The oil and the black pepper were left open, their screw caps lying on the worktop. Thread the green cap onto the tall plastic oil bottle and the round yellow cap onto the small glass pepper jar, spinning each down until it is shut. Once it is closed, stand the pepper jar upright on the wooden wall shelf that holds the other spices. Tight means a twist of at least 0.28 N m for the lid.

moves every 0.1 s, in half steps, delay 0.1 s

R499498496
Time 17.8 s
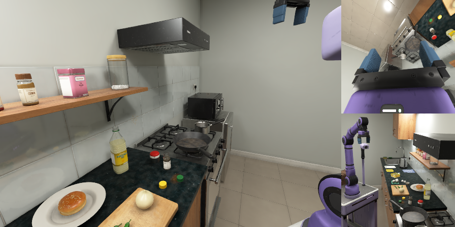C515 R611459411500600499405499469094e618461321

R495502497500502500500
R489506499502504499481
R476514502502508499500
R460524506500514500500
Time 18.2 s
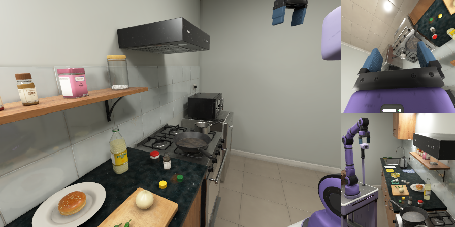C515 R609460412500600500404500471075e618461320

R443536511500520500500
R431546514502526499500
R420552517500530500500
R414556519500532500500
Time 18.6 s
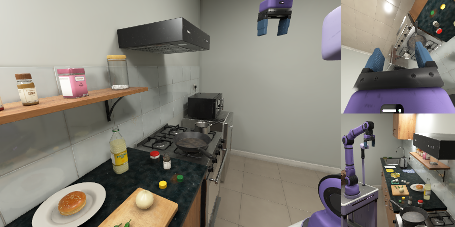C515 R596469415500600500401500488075e618461321

R411558517501532502500
R411556517501532502500
R412556519501532502500
R414556519502532499500
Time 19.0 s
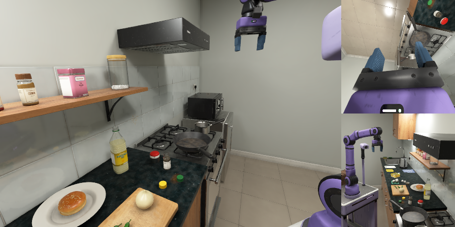C515 R576482419500600500401500512075e616461325

R414558519502532499500
R414556519501530502500
R412558519501532502500
R411556517501532502500
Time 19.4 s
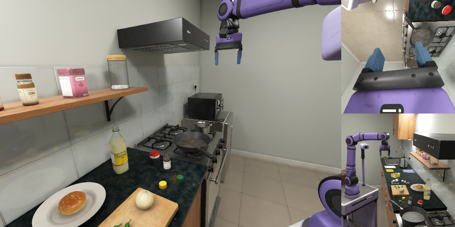C515 R557495424500600500406501535075e612461334

R413556517501532502500
R414556519501532502500
R414556519499532502500
R411556517494532508500
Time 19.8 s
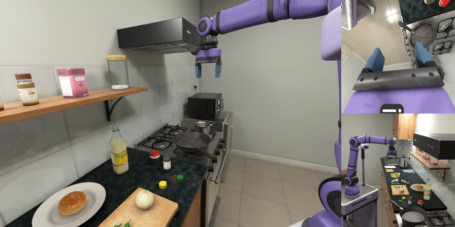C515 R541506427500600499416500555075e607462346

R411556517489532513500
R413554515482532519500
R411554515480532526500
R407556516477532531500
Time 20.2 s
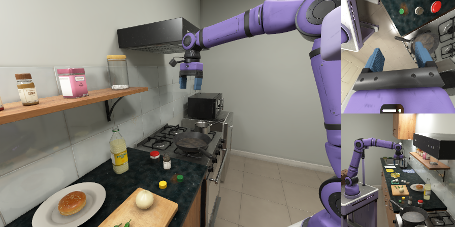C515 R519520431489599490434500575075e599466360

R405554517476532535500
R406552519477532539500
R406552519480532542500
R408552520484532541500
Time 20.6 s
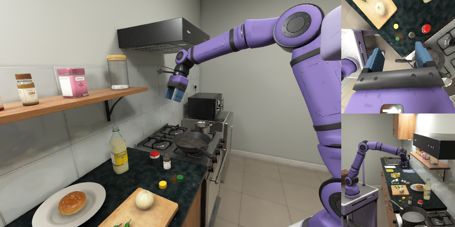C515 R498533435461590479454501589075e593472372

R406550521486532543500
R405550523487532545500
R405550525489532544500
R407550524493532545500
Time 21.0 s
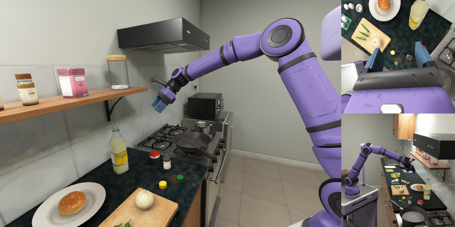C515 R477544440432571483476501597075e589477382

R409548524497532544500e500550579
R415544524499532544500e511566596
R431536520501528537500e516574599
R457526516502518522500
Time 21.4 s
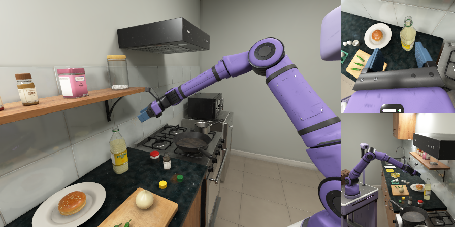C515 R459554444413549496496500600075e588488398

R473512509504510514500
R479508508503508512500
R476514504501508512500
R476510504501508512500
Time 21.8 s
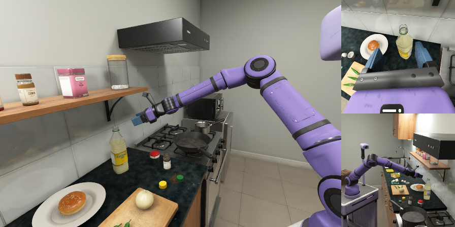C515 R451559447407536507507500600075e591501413

R479508508503508510500
R482502509503508512500
R466510511502510516500e492644562
R445522519503514520500e460648546
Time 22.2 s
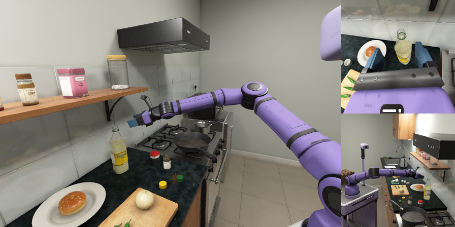C515 R445562448405529513514500599075e597529433

R434522515503512520500e442618524
R441520513502510514500e444584508
R456512507502506508500
R470508504
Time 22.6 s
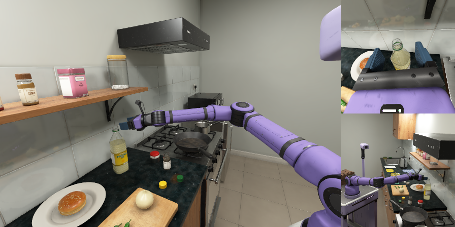C515 R434566452404519521521500598075e588553439

R485504500
R495500497
hold
hold
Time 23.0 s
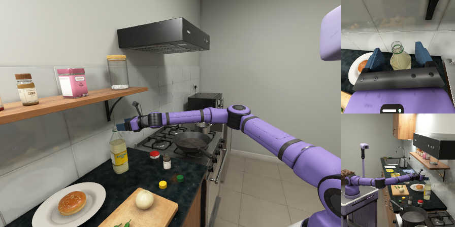C515 R430568453404518522522500597075e583556438

hold
R501498498
hold
R503496495
hold
R501496498
hold
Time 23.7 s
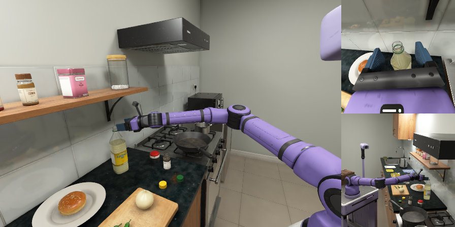C515 R430568452404518522522500597075e583556438

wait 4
R496498499500500500485
R487500499
R473502501
R464504503
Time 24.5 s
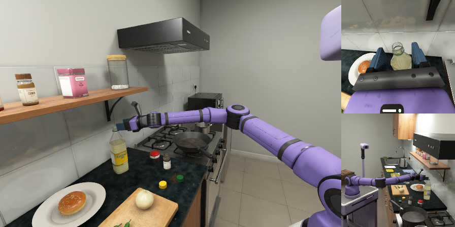C515 R428568453404518522522500597060e582556438

R457504503
R459504502
R469504502
R484500502
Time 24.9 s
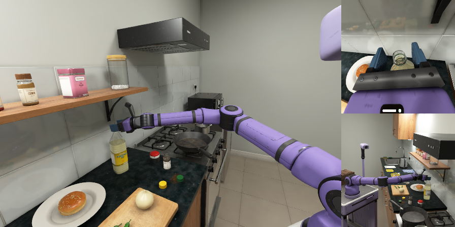C515 R419570454404518522522500598060e573555435

R494498500
hold
hold
R501498498500500500460
R501498498500500500460
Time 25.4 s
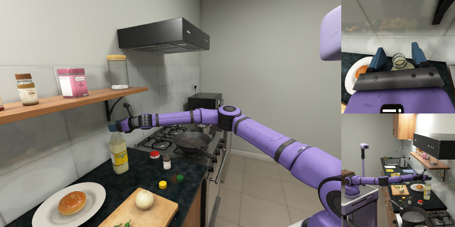C515 R417570454404518522522500597060e570555433

R501498498500500500460
R501498498500500500465
hold
hold
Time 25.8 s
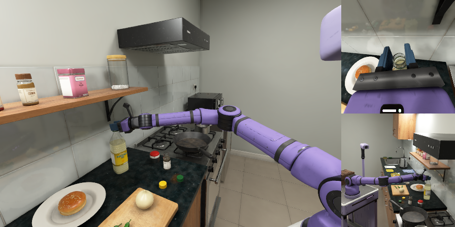C515 R417570454404518522522500597031e570555433

R501494498
R503492497
R509486494
R520482489
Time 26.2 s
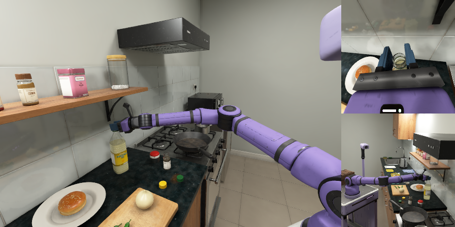C515 R417570454404518522522500597031e570555433

R534480481
R547480473501500502500
R558484468
R567490464
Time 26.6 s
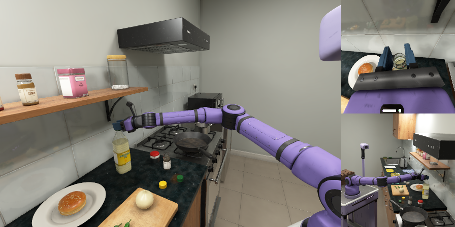C515 R424568451404518522523500597031e577555436

R570494461
R570494459
R568494461
R565496464
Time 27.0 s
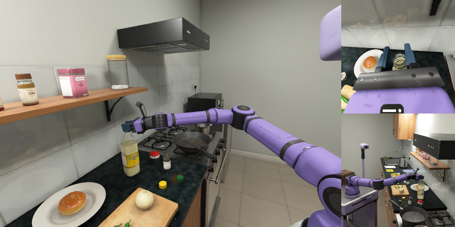C515 R437567444404518522523500597031e591558441

R554498469
R541502475
R525506483
R514508490
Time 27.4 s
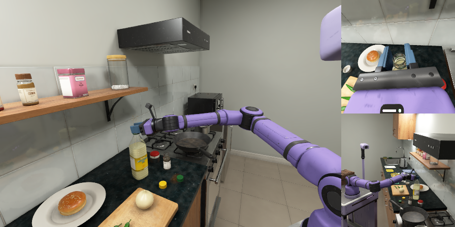C515 R449568437404518522523500597031e602560443

R507506494
R503504495
R499506498
R499506498
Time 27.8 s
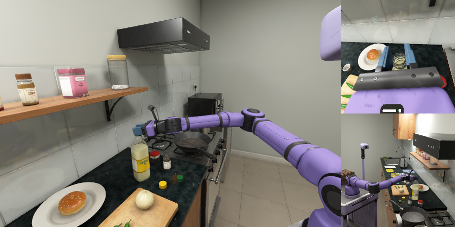C515 R452569436404517522522500597031e604563444

hold
hold
R499502496
R499500496499500498525
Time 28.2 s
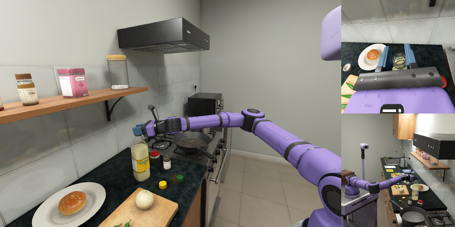C515 R452569436404517522522500597031e604563444

hold
R501498498
hold
hold
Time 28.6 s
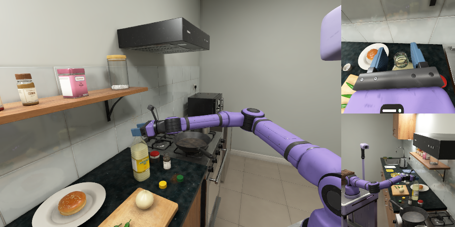C515 R452570436404518522522500597056e604562444

R507496496
R515496494
R527496491501496498500
R536500488500490494514
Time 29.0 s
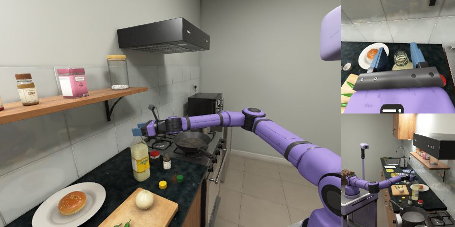C515 R454569435404518522522500597056e605562444

R547508483499480488500
R551516480497470482500
R545518482499468480500e533366462
R534518487499470482500e507352447
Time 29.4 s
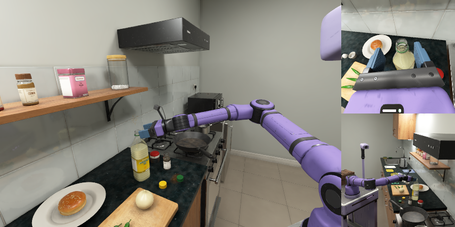C515 R463571433404525508508500600070e615547441

R527518491499472482500
R528518489501470479500
R536524486504462476500e443362409
R543532484506452469500e430392415
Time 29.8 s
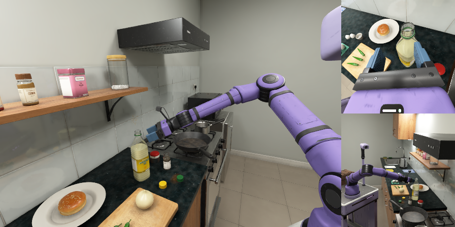C515 R470575430408538487486500599070e612516428

R552534484511444464500e424420425
R556538485518440464500e430454448
R559540487522438465500e442478468
R559542489524438467500
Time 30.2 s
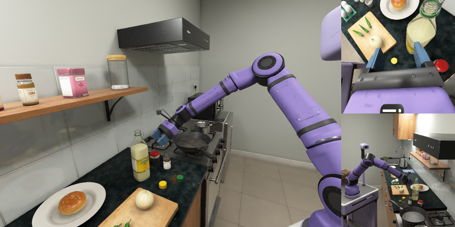C515 R480582428430559459449499586070e599499413

R557542489527436470500
R553544490530436473500
R547546492534438479500
R544550495537436482500
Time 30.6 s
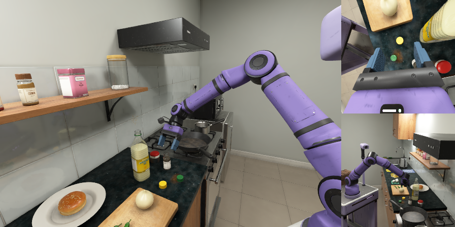C515 R491590426463578449419499559070e589497409

R539554498538436486500
R535556499539436492500
R529556501538438496500e478498487
R527556499539436500500
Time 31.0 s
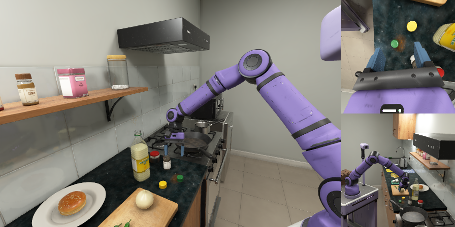C515 R502603426496594465401499511070e582496405

R523556500536442505500
R518556499531448506500
R512550499522460507500
R510540497519470508500
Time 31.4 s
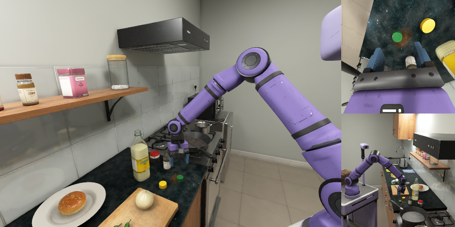C515 R507615427503600491405500468070e579495402

R506528498512482505500
R504518499505492503500
R501512498
hold
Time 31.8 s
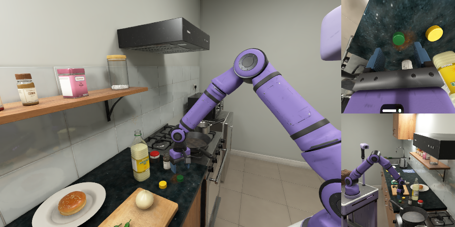C515 R508622427500600500411500454070e577496402

hold
hold
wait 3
R500506500500500500492
R500518500
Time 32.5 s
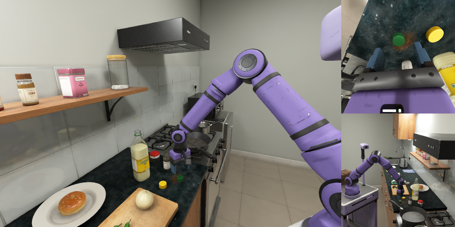C515 R508623427500600500411500454070e576496402

R498534501
R498544501
R498548501
R499542498e482528517
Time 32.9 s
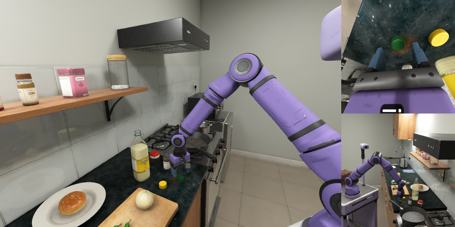C515 R508630427500600500411500454062e573500404

R501530498e489520513
R502518499e494512508
Re497506503
hold
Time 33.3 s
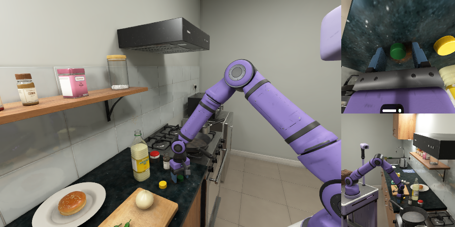C515 R508637427500600500411500454062e570505407

R499498498500500500460
R501498498500500500460
R501498498500500500460
R501496498502500499460
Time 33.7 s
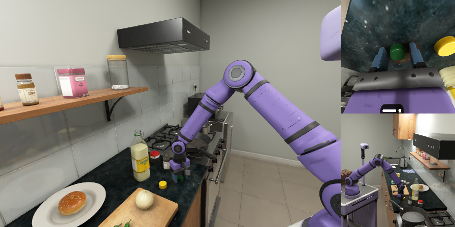C515 R508638427500600500411500454041e570505407

hold
R499498498
hold
hold
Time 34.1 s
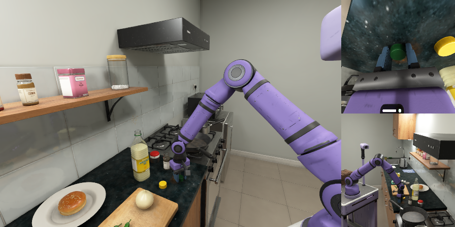C515 R508637427500600501411501454035e570504407

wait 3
R499490498500498500500
R499480498500496500500
R494462500500486500500
R486446502500472500500
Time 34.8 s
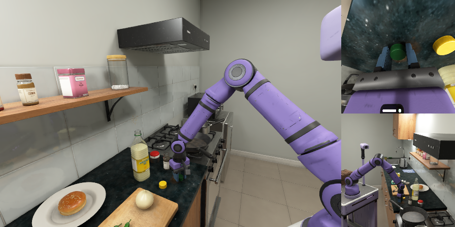C515 R507636427500600500412500452035e570504406

R476428502500454500500
R466412503500438500500
R457402503500424500500e536490509
R452400504500414500500e530498513
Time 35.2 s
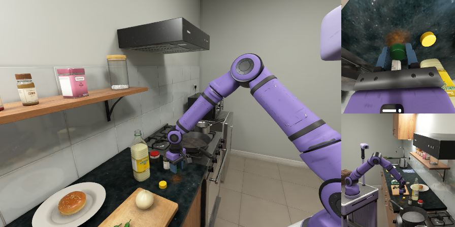C515 R502621428500600500432500427035e576499405

R450400505499410498500e520504513
R447400504501410498500e512508513
R447400504502410499500
R448398505500408500500
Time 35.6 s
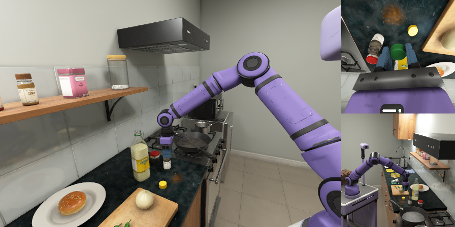C515 R491600429500600500491500400035e582499408

R448398505500408500500
R449402503500410500500
R447402502501410498500e474524511
R443406505501410498500
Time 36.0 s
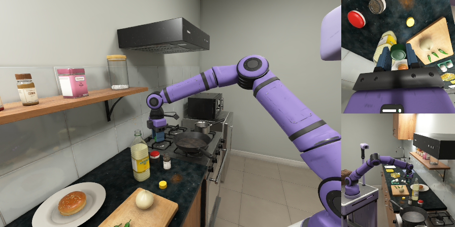C515 R481580430500600500549500413035e580502410

R437422506500412500500
R433436505500416500500
R437456504500428500500
R441470503502442499500
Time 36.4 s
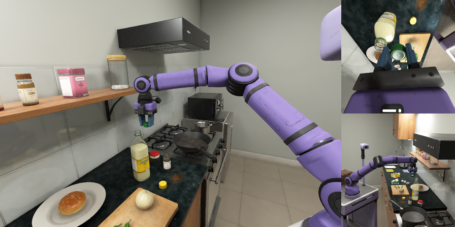C515 R467560432500600500595500469035e570509411

R457486503502460499500
R473496501500476500500
hold
R498500499
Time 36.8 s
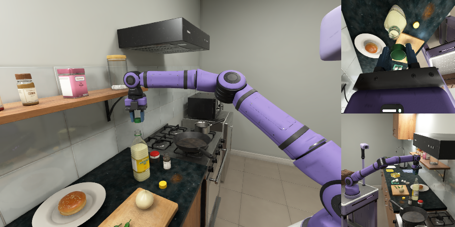C515 R457557433500600500600500501035e559515409

hold
hold
hold
R501496498
R501496498500498500500
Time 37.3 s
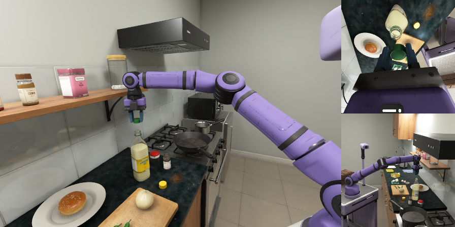C515 R457557433500600500600500502035e559515409

hold
hold
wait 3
R501508502
R498518507e499516511
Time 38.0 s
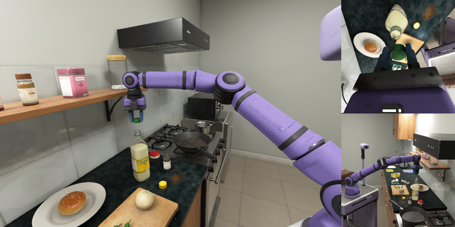C515 R457557433500600500600500503035e558515409

R497532511e498522515
R497542511e497522513
R498544507e499518513
R499534502e501514510
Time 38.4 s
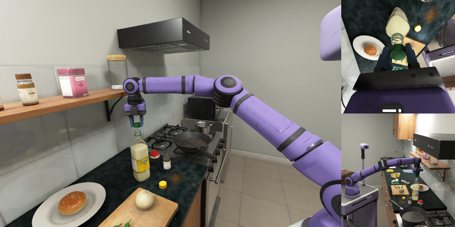C515 R456564435500600500600500503035e558519411

R502524499e502510508
R502516499
R501508498
R501502498
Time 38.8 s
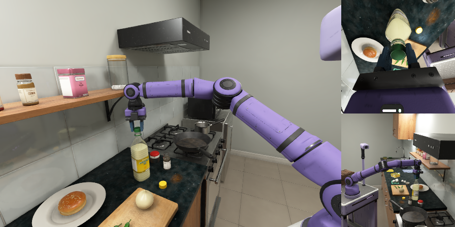C515 R455570436500600500600500503035e558521413

hold
R502498499
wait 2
R501502498
R501508498
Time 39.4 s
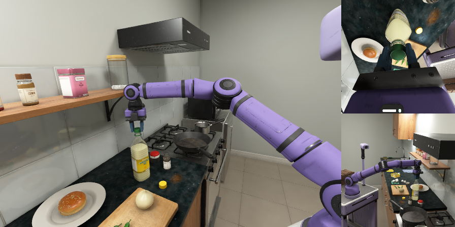C515 R455571436500600500600500503035e558522413

R501512498
R501510498500502500500
R501504498501510502500
R501506498502522501500
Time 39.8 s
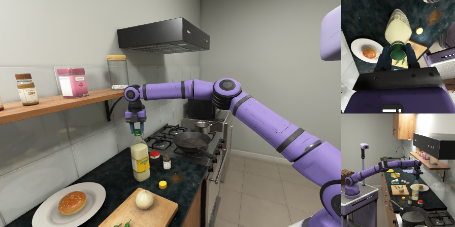C515 R455573436500600500600500501035e558522413

R501506498502540501500
R502506499501560502500
R502508499501578502500e498494494
R499508498501588502500e498492492
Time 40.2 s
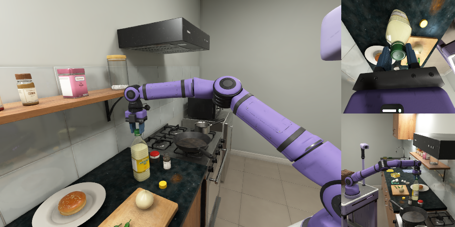C515 R456573436500600500594500467035e558520412

R499508498501594502500e495488489
R499510498501594502500e496486486
R501510498501596502500e496486486
R501510498501594502500e496486486
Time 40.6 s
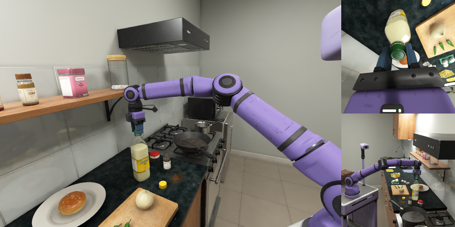C515 R455573436501600499552499415035e557518409

R499510498502596501500e496486486
R499510498502594501500
R501510498501594502500
R501510498502596501500
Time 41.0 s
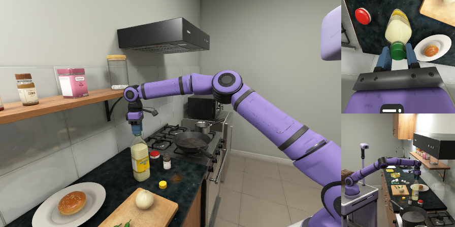C515 R455573436500600499485499401035e556515406

R499512498502596501500
R500512500502594501500e493492487
R501512498500594500500
R501512498500594500500
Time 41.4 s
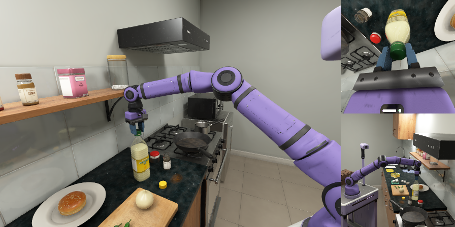C515 R455573436500600500424500435035e554511402

R501514498500596500500
R501514498500596500500
R502516499500594500500
R502520499500594500500e491498488
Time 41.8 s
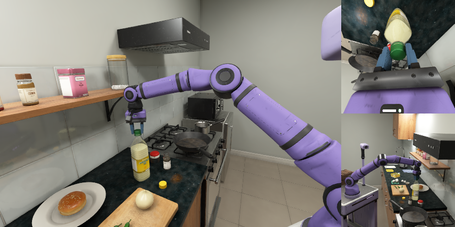C515 R455573436500600500400500500035e552508397

R502522499500594500500e491498490
R502524499500596500500e488498487
R502526499500594500500e488498485
R502528499500596500500
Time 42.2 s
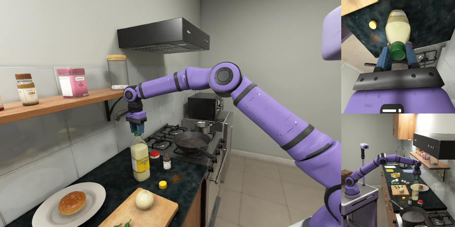C515 R455573436500600500423500564035e550507394

R502530499500594500500
R502530499500592500500
R502530499500584500500
R504530499500574500500
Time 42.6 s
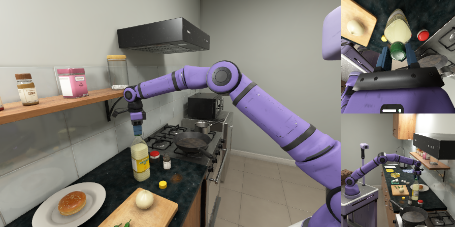C515 R455573436500600500473500596035e548505389

R504530499500554500500
R501530498500534500500
R499530498500516500500
hold
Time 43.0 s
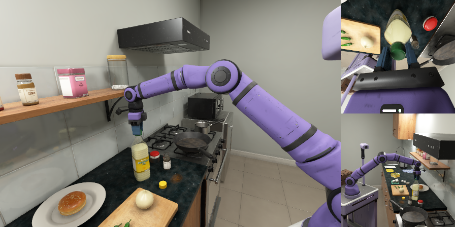C515 R456573436499600500513500599035e546504386

R501530498499504498500
hold
hold
R501514498
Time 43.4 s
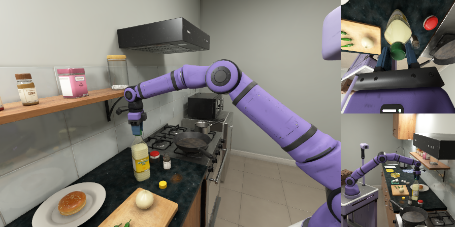C515 R455573436499600500514500599035e546504386

R501502498e502504506
R501498498
R501498498500502500531
R501498498
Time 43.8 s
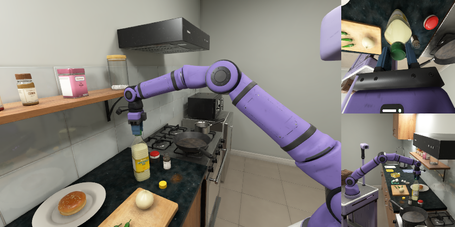C515 R455573436500600500515500599035e547504387

hold
hold
hold
R499498498501500504500
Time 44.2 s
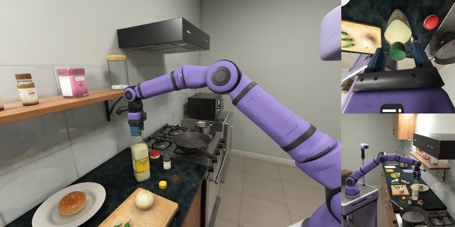C515 R455573436500600500515500599066e547504387

R499498498503500512500
R499498498504500522500
R498496499505502534500
R494496500507502544500
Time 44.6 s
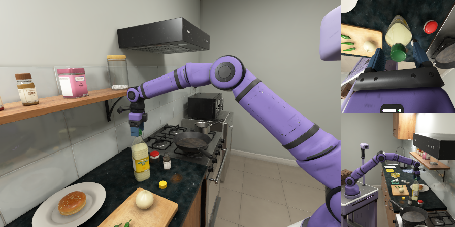C515 R455573436488599502515500599066e550501386

R493496498509502551500
R493496498510502555500
R496492499510502555500
R496492499510502555500
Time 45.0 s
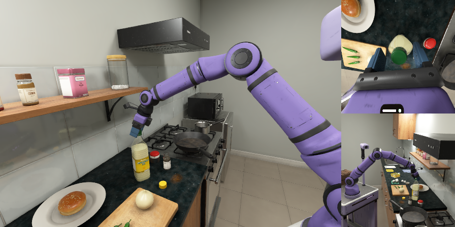C515 R453573436457590508517500599066e562492386

R496492499510502555500
R496494499510502555500
R496492499510502555500
R496490499510502555500
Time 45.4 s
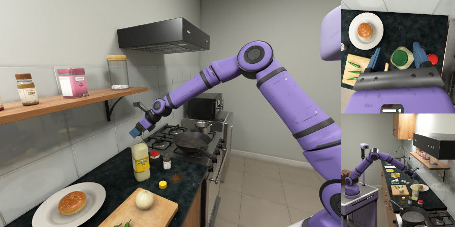C515 R451572436422561516519500598066e576491395

R498488499512502553500e570584610
R500488500511502549500
R499486496509502541500
R499490498506500530500
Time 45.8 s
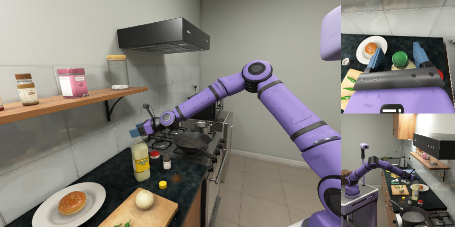C515 R451570437407529521522499598066e590506417

R499494498503500518500
hold
R501498498501500504500
hold
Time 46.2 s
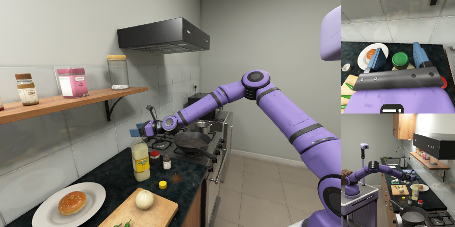C515 R451570437404518522523500597066e594515425

hold
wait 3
R499496496
hold
R499498498
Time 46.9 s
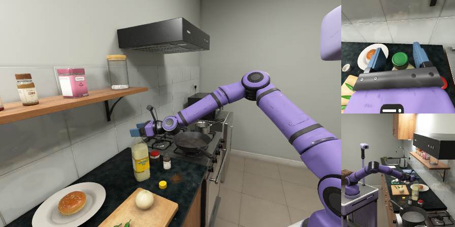C515 R451570437404517522522500597066e594516425

hold
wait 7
R504498499
R504498501500500500460
R504498501500500500460
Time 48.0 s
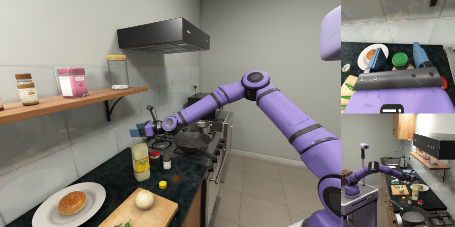C515 R451570437404517522522500597066e594516425

R502496499500500500460
R501498498500500500464
hold
hold
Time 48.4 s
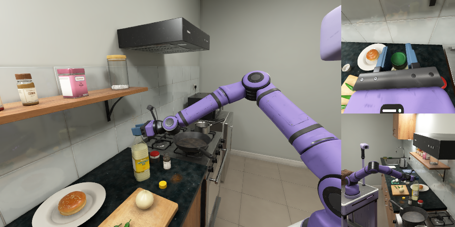C515 R451570437404517522522500597035e595516426

hold
hold
hold
R501494498
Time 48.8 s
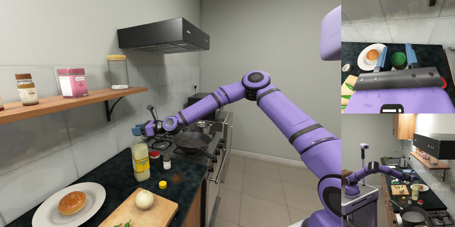C515 R451570437404517522522500597035e595516426

R499492498
R494486502
R485482504
R470480512
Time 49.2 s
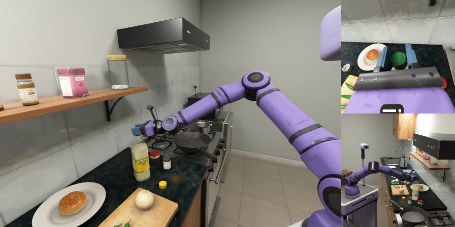C515 R451569438404518522522500597035e595516425

R459480519
R447484526
R438490531
R432494532
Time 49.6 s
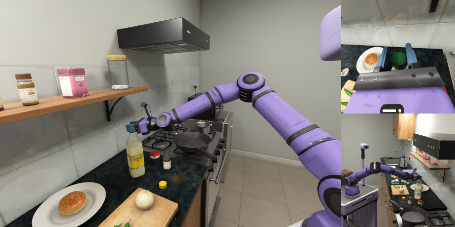C515 R442567442404518522522500597035e588519425

R434492532
R438492531
R440494530
R450498523
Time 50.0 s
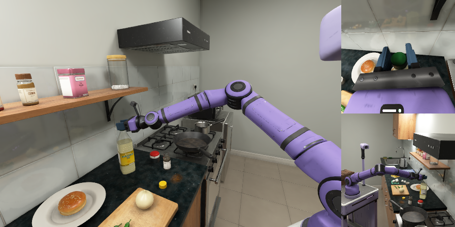C515 R427567449404518522522500598035e575527425

R461502516
R480504509
R491506504
R499504502
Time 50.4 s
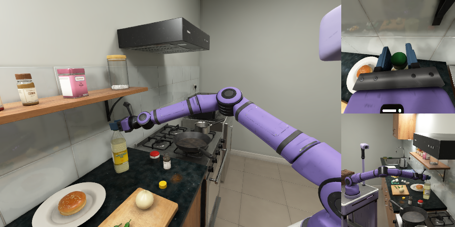C515 R418569453404518522522500598035e567533424

R501502498
R503500497
hold
R501498498
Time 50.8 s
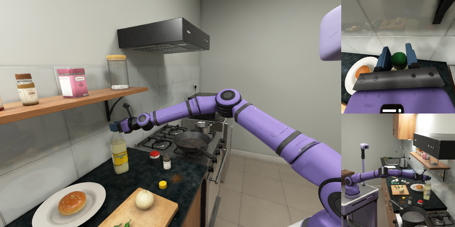C515 R417570454404517522522500597035e566535425

hold
hold
R501496498
R501498498500500500521
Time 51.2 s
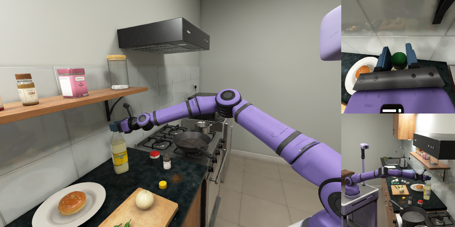C515 R417570454404517522522500597035e566535425

hold
R501498498
hold
hold
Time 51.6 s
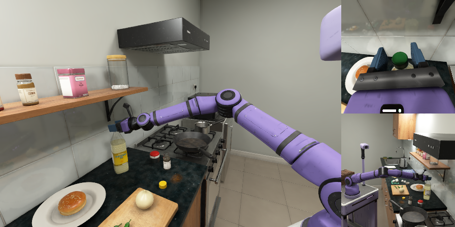C515 R417570454404517522522500597056e566535425

R509496496
R519496493500498500500
R532494487501494498500
R543498482500486494514
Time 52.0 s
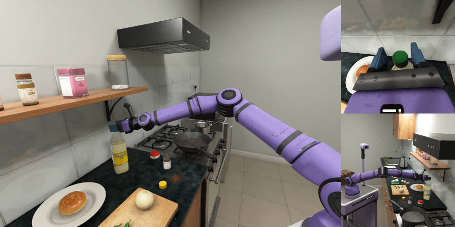C515 R418570453404517522522500597056e568534425

R553504474499472488500
R559512466499458480500
R560518459501444473500e559556542
R559522456503434470500e536568536
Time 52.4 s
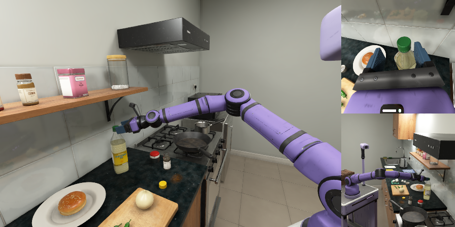C515 R429571448404526503503499600070e580536431

R560532459508428467500e510562522
R559534456512422468500e482546509
R555538459517422469500e462532498
R556542461520424472500e449520488
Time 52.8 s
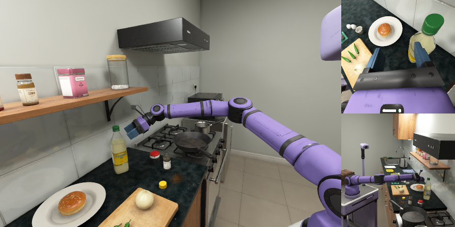C515 R442577439423548459452499588070e583547436

R554546463524424475500e442512482
R555544467527424478500e441506478
R556544469530424482500e444500477
R554544471533422485500e453494477
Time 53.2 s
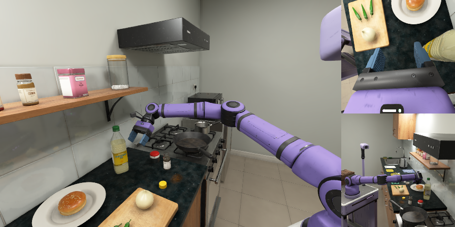C515 R454587432463568437413499549070e573550433

R553544472534422489500e464490481
R553544474536424495500e480486487
R552544478535424501500e496480493
R550542477535424505500e505478497
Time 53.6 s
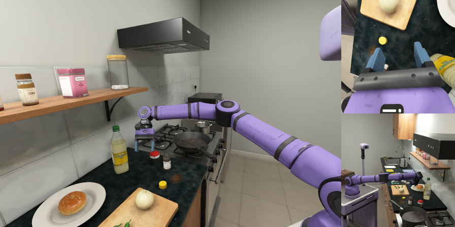C515 R464596427499583444400499501070e567548430

R548540477534422510500e517478502
R546542480531424515500e529478507
R542540479528426520500e540482510
R541540477525426523500e545488515
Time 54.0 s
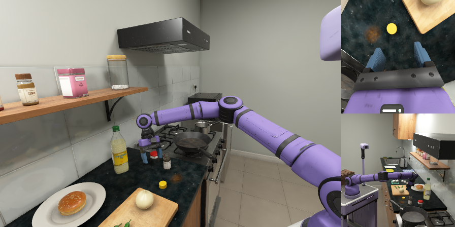C515 R476607422517595475420499441070e571543430

R538542478521430524500e550498518
R532542479514440523500e546506519
R525538483509454518500e538514517
R517532487505466513500
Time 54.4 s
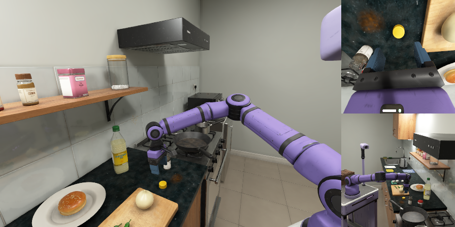C515 R483616417507600497460500408070e581542434

R510524491502480508500
R505518495501492504500
R501508498501498502500
hold
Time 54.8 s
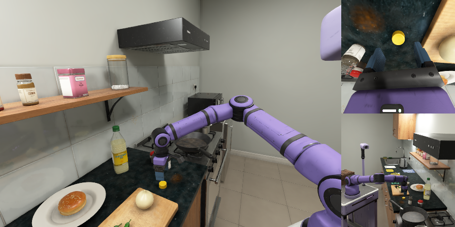C515 R486622416500600500476500403070e585545436

hold
hold
R502498499
hold
hold
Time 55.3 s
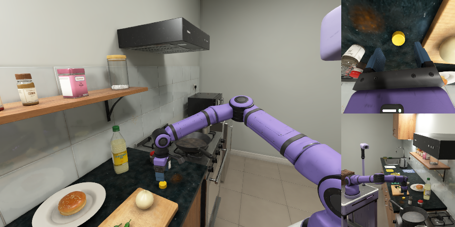C515 R486623416500600500476500403070e586545436

hold
hold
hold
R499498498
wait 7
R501506498500500500492
R499518498
R499534498e493526506
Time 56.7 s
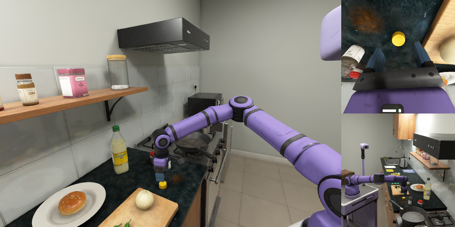C515 R486624416500600500476500403062e585545436

R499546498e491534506
R499552498e491532506
R499544498e491526504
R500532500e495520503
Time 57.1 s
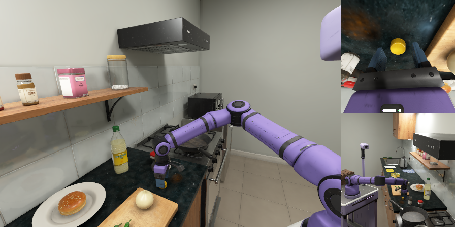C515 R485634416500600500476500403062e584551437

R501518498
R501506498
hold
R499498498500500500460
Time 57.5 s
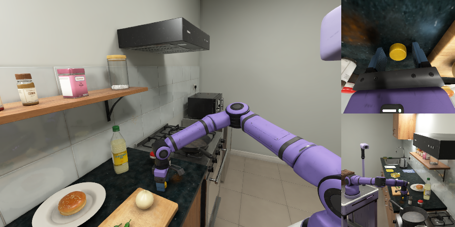C515 R486638416500600500476500403062e583553438

R499498498500500500460
R499498498500500500460
R502498499500500500460
hold
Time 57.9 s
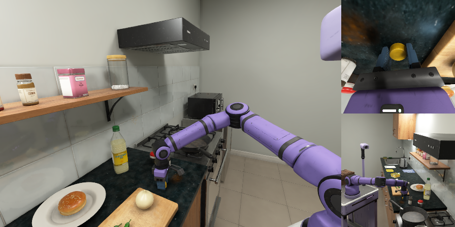C515 R486638416500600500476500403038e583554438

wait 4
R499492498
R500484500500496500500
R501470504500488500500
R503460512500478500500e513488501
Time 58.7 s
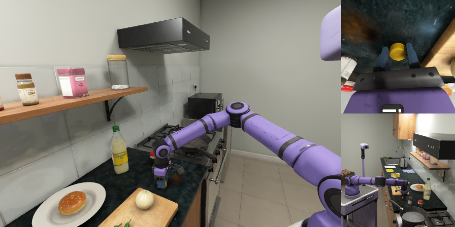C515 R486636416500600500478500402038e583553438

R506450521502462499500e517488502
R508444531502446499500e521486503
R508438539502432499500e523486502
R508436546499420498500e524492504
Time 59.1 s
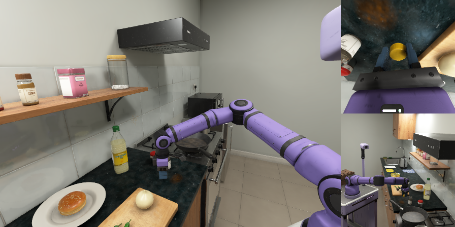C515 R486625422500600500512500401038e587550438

R508442547499418498500e522496505
R509444551502416499500e519498503
R508446556502412499500e518500504
R509450558501414498500e516502504
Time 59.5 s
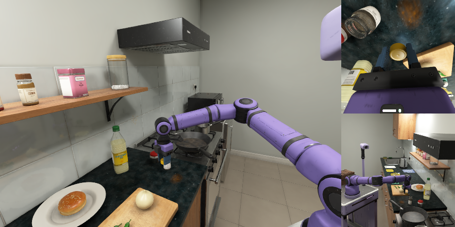C515 R488612433500600500568500426038e592548439

R510456555501418498500e511504503
R510458555502422499500e511504503
R508466547500434500500e507504502
R506472540500448500500e502504501
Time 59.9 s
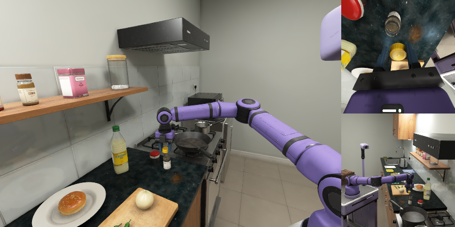C515 R490603445500600500597500477038e595549440

R505482526502464499500e501504502
R504488514502478499500
R501494504
hold
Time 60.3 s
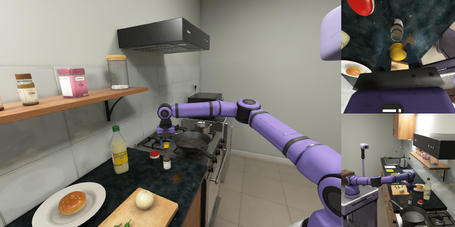C515 R491600451500600500600500501038e595549440

hold
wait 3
R500506500
R499518504
R498534507
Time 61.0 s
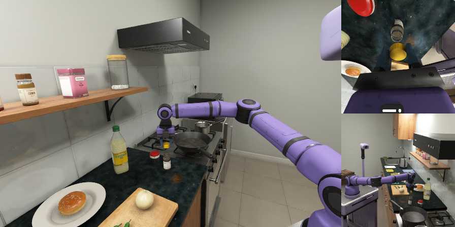C515 R490601451500600500600500500038e595549440

R498544507
R499542504e498528507
R501534502e500526506
R500522500
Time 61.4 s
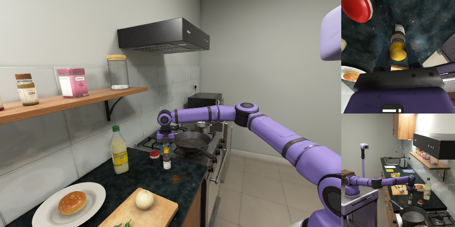C515 R490610453500600500600500500038e594554441

R502514499
R501508498
R501504498
hold
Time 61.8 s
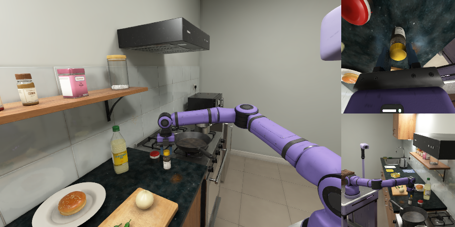C515 R490614453500600500600500500038e595556441

hold
R499504498
R499508498
R499510498
R501510498
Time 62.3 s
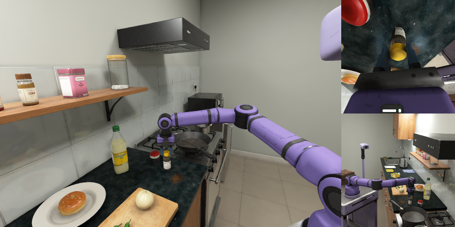C515 R490615453500600500600500500038e594557441

R501506498500510500500
R502506499500522500500e501506502
R501506498500544500500e498504501
R501506498500564500500e498498499
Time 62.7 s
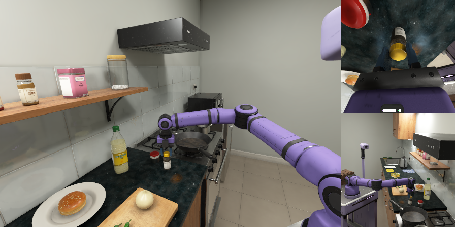C515 R490616453500600500600500493038e594557441

R501508498500580500500e498492499
R499508498500592500500e497492497
R499508498500598500500e497490497
R501510498500600500500e497490497
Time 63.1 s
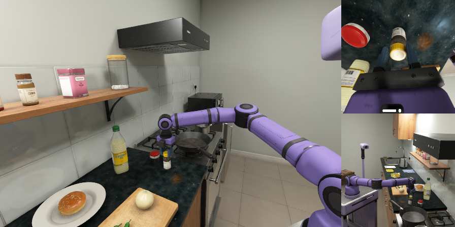C515 R490616453500600500580500441038e594555441

R501510498501598502500e497490497
R499510496501598502500e497488497
R499510496498598501500e495488497
R499510496499600502500e495488497
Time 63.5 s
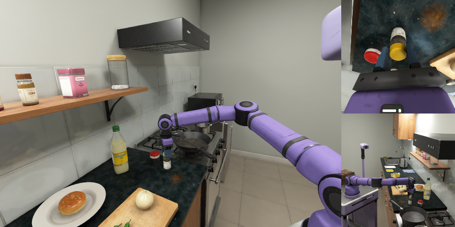C515 R490616453500600501521501402038e594552440

R499510496499598502500e497488497
R499510496499600502500e495488495
R499510496499596502500e495488495
R499510496499598502500e495488495
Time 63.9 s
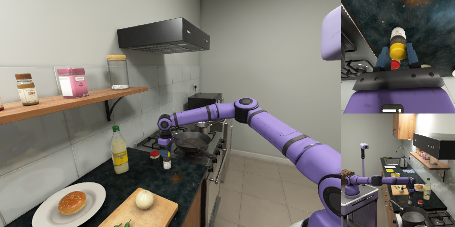C515 R490616453500600500449500414038e593547439

R499512496499598502500e495488495
R499512496501600502500e495486495
R499512496501598502500e495486495
R499512498499598504500e494484493
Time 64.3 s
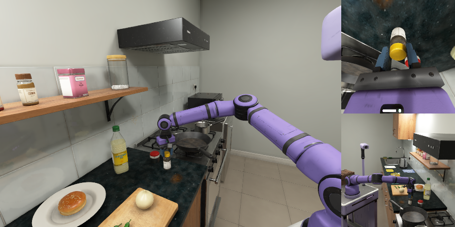C515 R490616453501600500405501469038e591543437

R499512498499598504500e494484493
R499512496501598504500e492484492
R499514496501600504500e492482492
R499514498501598504500e492482492
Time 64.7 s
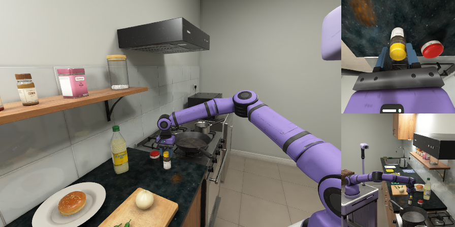C515 R490616453501600500408501539038e590538435

R499514498501588504500e492486492
R499514498501576502500e492488492
R499514498501554502500e495492495
R499514498502534501500e497496497
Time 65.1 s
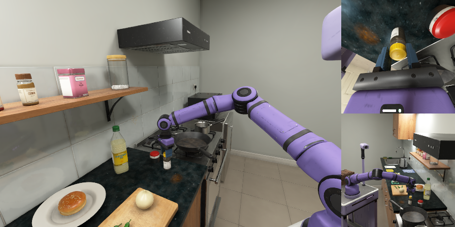C515 R490616453501600499451501587038e588533433

R499514498502516501500
hold
hold
R499506498
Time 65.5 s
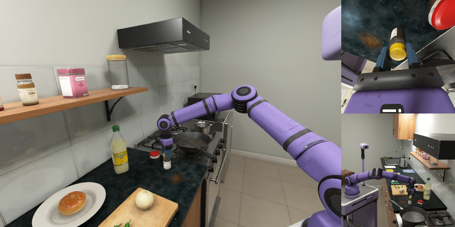C515 R490616453501600499465501593038e587532432

R499500498
R499498498
R499498498502502501512
hold
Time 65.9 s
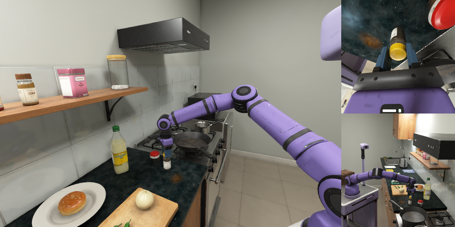C515 R490616453501600500465501594038e587532432

R499498498501500502500
hold
R501496498500496500500
R501488498500472500500
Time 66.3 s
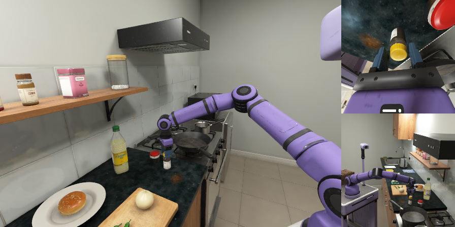C515 R490616453500600500465500594050e587532432

R501480498500448500500e510508506
R501476498502436499500e512512507
R501478498502438499474e510510508
R502484499500462500500
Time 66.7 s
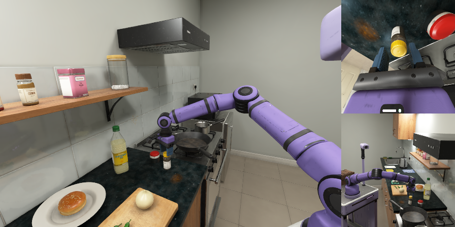C515 R490613453500600501433500574050e589533433

hold
R499498498500498500500
R499500496
R499508498
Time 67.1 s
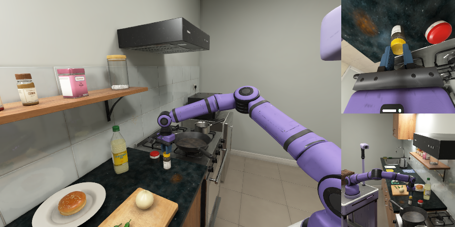C515 R490612453500600500425500566024e590533433

R501514498500508500500
R501516498500542500500
R501516498500578500500e488490493
R500518500501596502500e487488491
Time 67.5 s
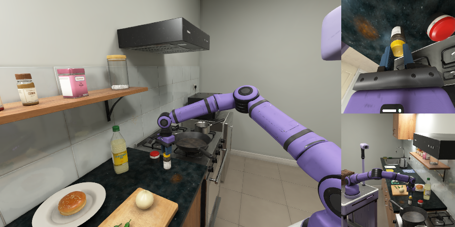C515 R490613453500600500440500580024e589533433

R501520502501594502500e487486489
R502526499500574500500
R503534497500552500500e475480482
R503544495499540498500e447448454
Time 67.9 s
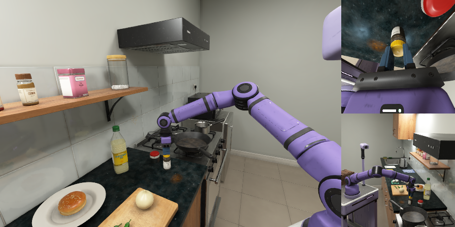C515 R490613453500600500495500600024e587528430

R503552497499538498500e422434432
R503558497499540498500e415446427
R505564497498542499500e411464430
R505566497498548499500e404476426
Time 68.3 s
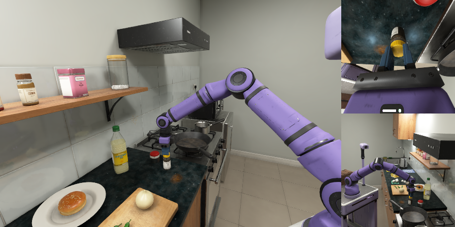C515 R490613453500600500522500598024e574513416

R498502501500496500500e506504507
Re540524543
hold
R497504495
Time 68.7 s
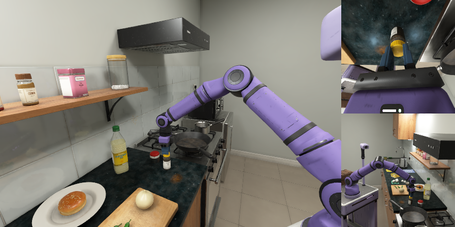C515 R489613453500600500525500597024e571510412

R501504498
hold
hold
hold
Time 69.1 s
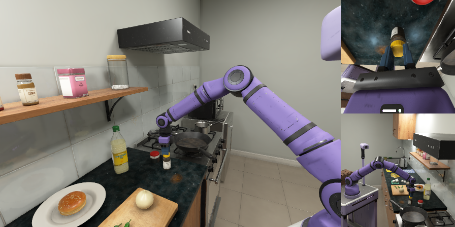C515 R489613453500600500524500597024e571510412

R499500498
R499498498502500499540e492496492
R500498500502500499540e491494490
R499498498502500499530e497496495
hold
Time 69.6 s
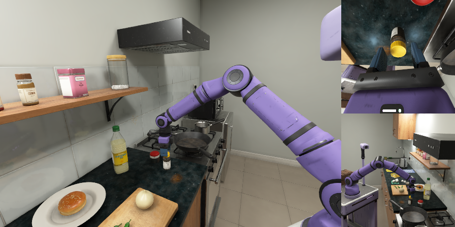C515 R489613453500600500524500597058e570510411

R501496498501500502500
R499496498502502508500
R499498498504502514500e506484492
R498502499507504525500e509472481
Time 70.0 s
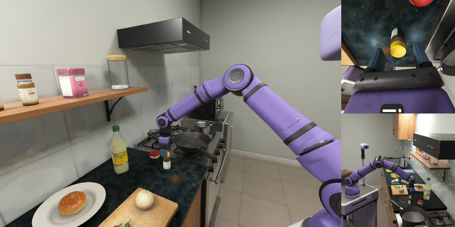C515 R489613453497600501525500597066e571509411

R493504498510506539500e517464477
R494502500515508550500e524464479
R494502502517510556500e530470488
R494502502520510559500e541484506
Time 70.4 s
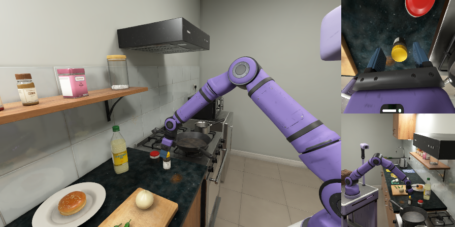C515 R487614453468594511529500596066e574502407

R492502502522508558500e558506532
R494500502521508557500e573532559
R497498503521510557500
R499496502522510552500
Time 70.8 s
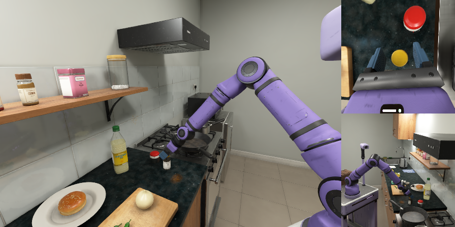C515 R486615454437574524535499594066e585502412

R496494499518506545500
R498494499513504534500
R499496498509502520500
R499498496505502511500
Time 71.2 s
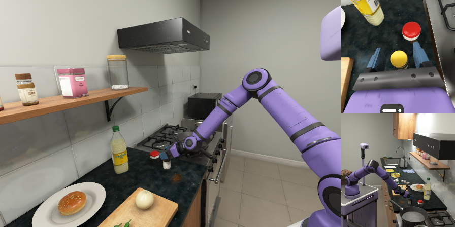C515 R486614455419545537542499591066e597514425

hold
hold
hold
R499498498
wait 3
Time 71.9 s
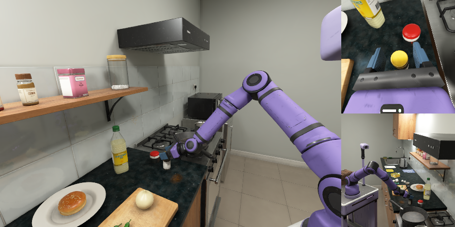C515 R485614455418542538542500591066e598517427

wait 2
R502496499500498500500
R504494499500498500460
R504494499500500500460
R501496498500500500460
R501498498500500500461
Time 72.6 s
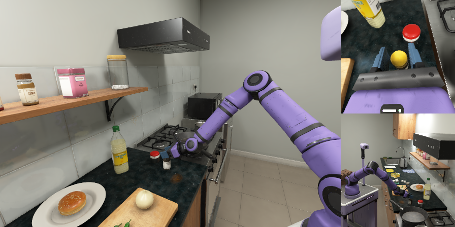C515 R486614455417542538541500591039e599516427

hold
hold
R499492498
R499484498
R497468497
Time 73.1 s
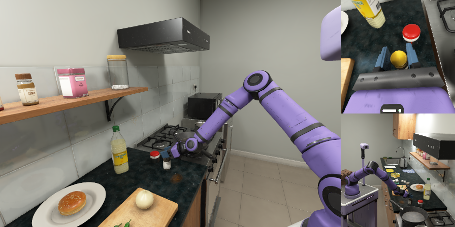C515 R486614455417542538541500591038e600516427

R494454493
R489436488
R484424486e495444458
R476412481e491438449
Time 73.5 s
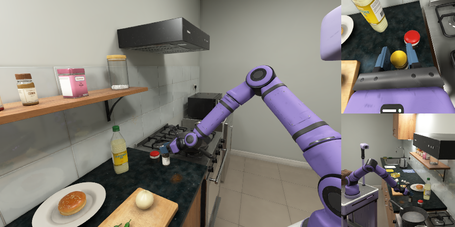C515 R484604454417542538541500591038e600510422

R472402479500498500500e499444451
R469394477e504446451
R469398477e499448449
R467398476
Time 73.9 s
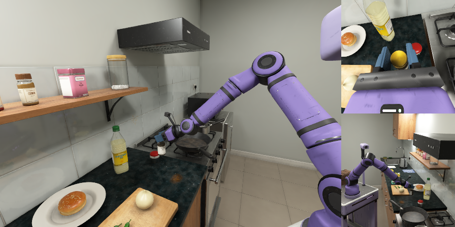C515 R479587451417542537541500591038e600497411

R466394474502498499500
R468398473
R467394476
R467396476
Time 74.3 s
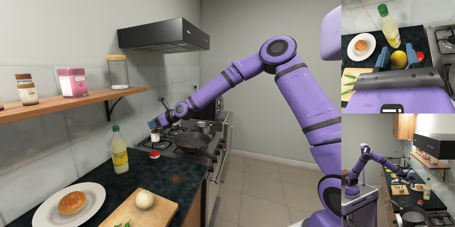C515 R471562445417542536540500592038e598486398

R469396477
R469398475
R466394474500498500500
R466394474
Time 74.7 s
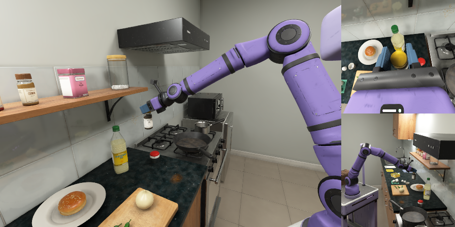C515 R464540440417542536540500592038e595477384

R469398477
R469396475
R467396476
R465398478
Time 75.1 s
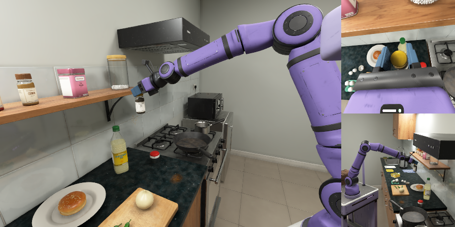C515 R458521436416542535539500592038e589472371

R461404484
R450416490e450510482
R439428497501498502500e436520494
R430446508
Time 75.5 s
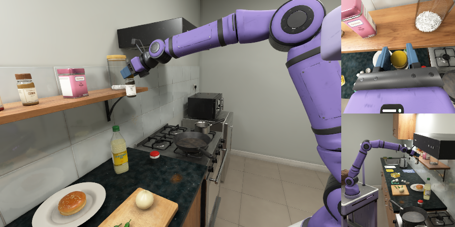C515 R447498432417543535538500592038e581472363

R425462515
R428478523
R430486525e417556524
R443496521e429552521
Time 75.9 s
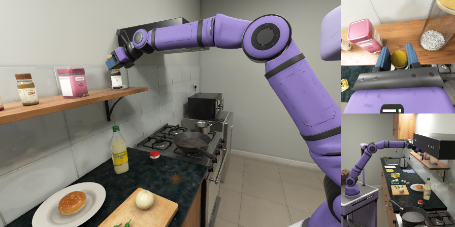C515 R431490435416542534537500593038e564480366

R458500515e447544520
R476498512
R486498508
hold
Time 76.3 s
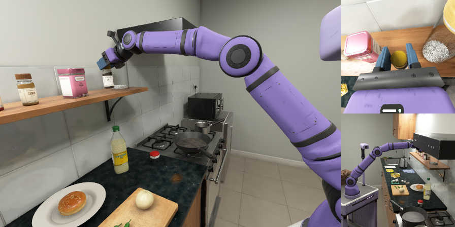C515 R421490439416542534537500593038e552490370

hold
hold
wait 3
R504496499
R506496500
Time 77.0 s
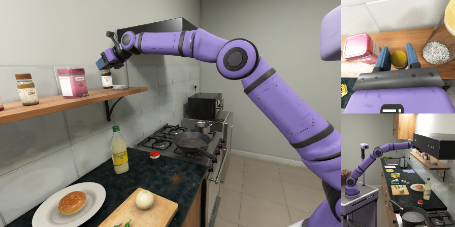C515 R420490440416542534537499593038e551491371

hold
hold
hold
R501504498
R501510496
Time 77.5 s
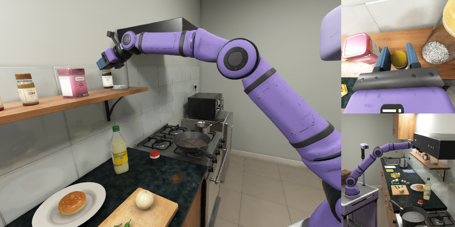C515 R421490440416542534537499593038e551491371

R501518496
R503522495
R503520497
R503514497
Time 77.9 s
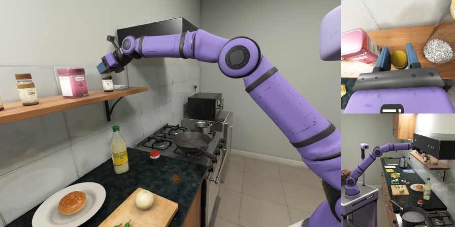C515 R420495440416542534537499593038e552490371

R501508498499498498500
R501508498
hold
R501508498499500498500
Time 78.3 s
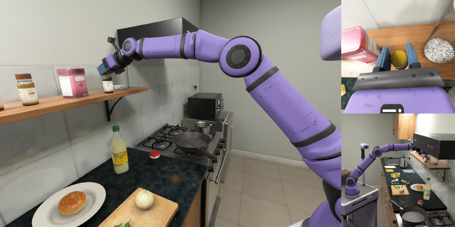C515 R421496440416542534537500593038e553489371

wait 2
R501504498
R499500498499500498537
hold
R501498498
R503496497
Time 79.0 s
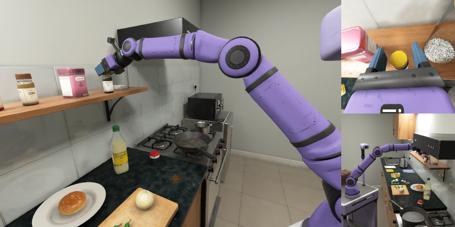C515 R420496440416542534537500593072e552490371

hold
R507494496
R514490492
R527484487
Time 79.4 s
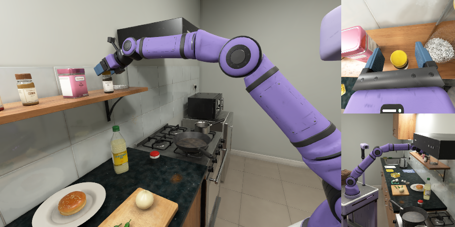C515 R421496440416542534537499593075e553489371

R541480481500500500519
R554476476
R565476471
R574476468
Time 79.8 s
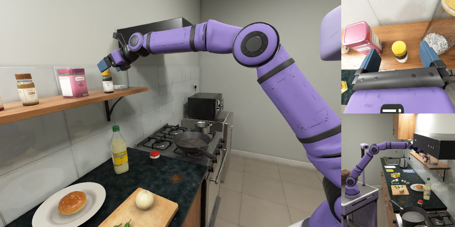C515 R428493437416542534537500593094e561482367

R574480468
R567484470
R554488476
R539490482
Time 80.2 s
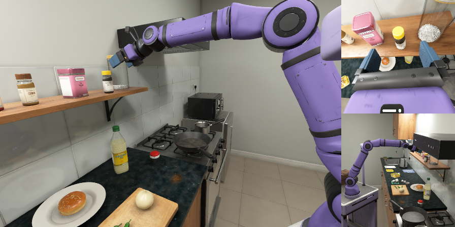C515 R445488430416542534537500593094e576473360

R526494489
R511496493
hold
R501498498
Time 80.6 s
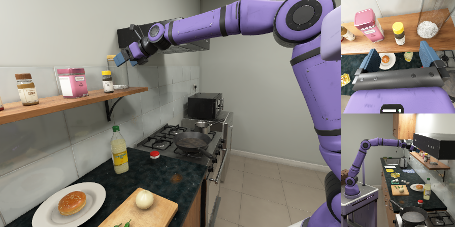C515 R449487428416542534537500593094e581470357

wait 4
R499498496
hold
hold
hold
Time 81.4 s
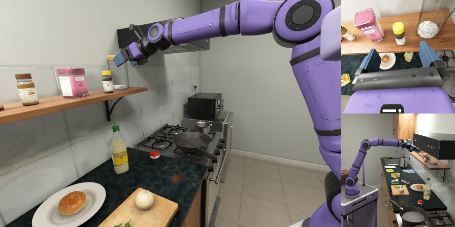C515 R449488428416542534537500593094e581470357

hold
hold
hold
hold
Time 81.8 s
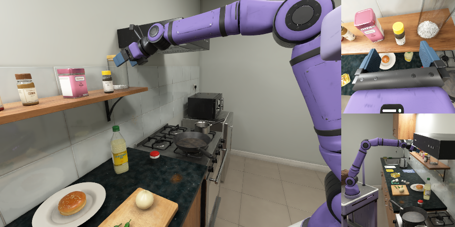C515 R449488428416542534537500593094e581470357

hold
hold
hold
hold
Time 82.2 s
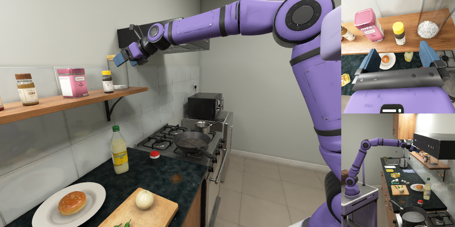C515 R449488428416542534537500593094e581470357

done
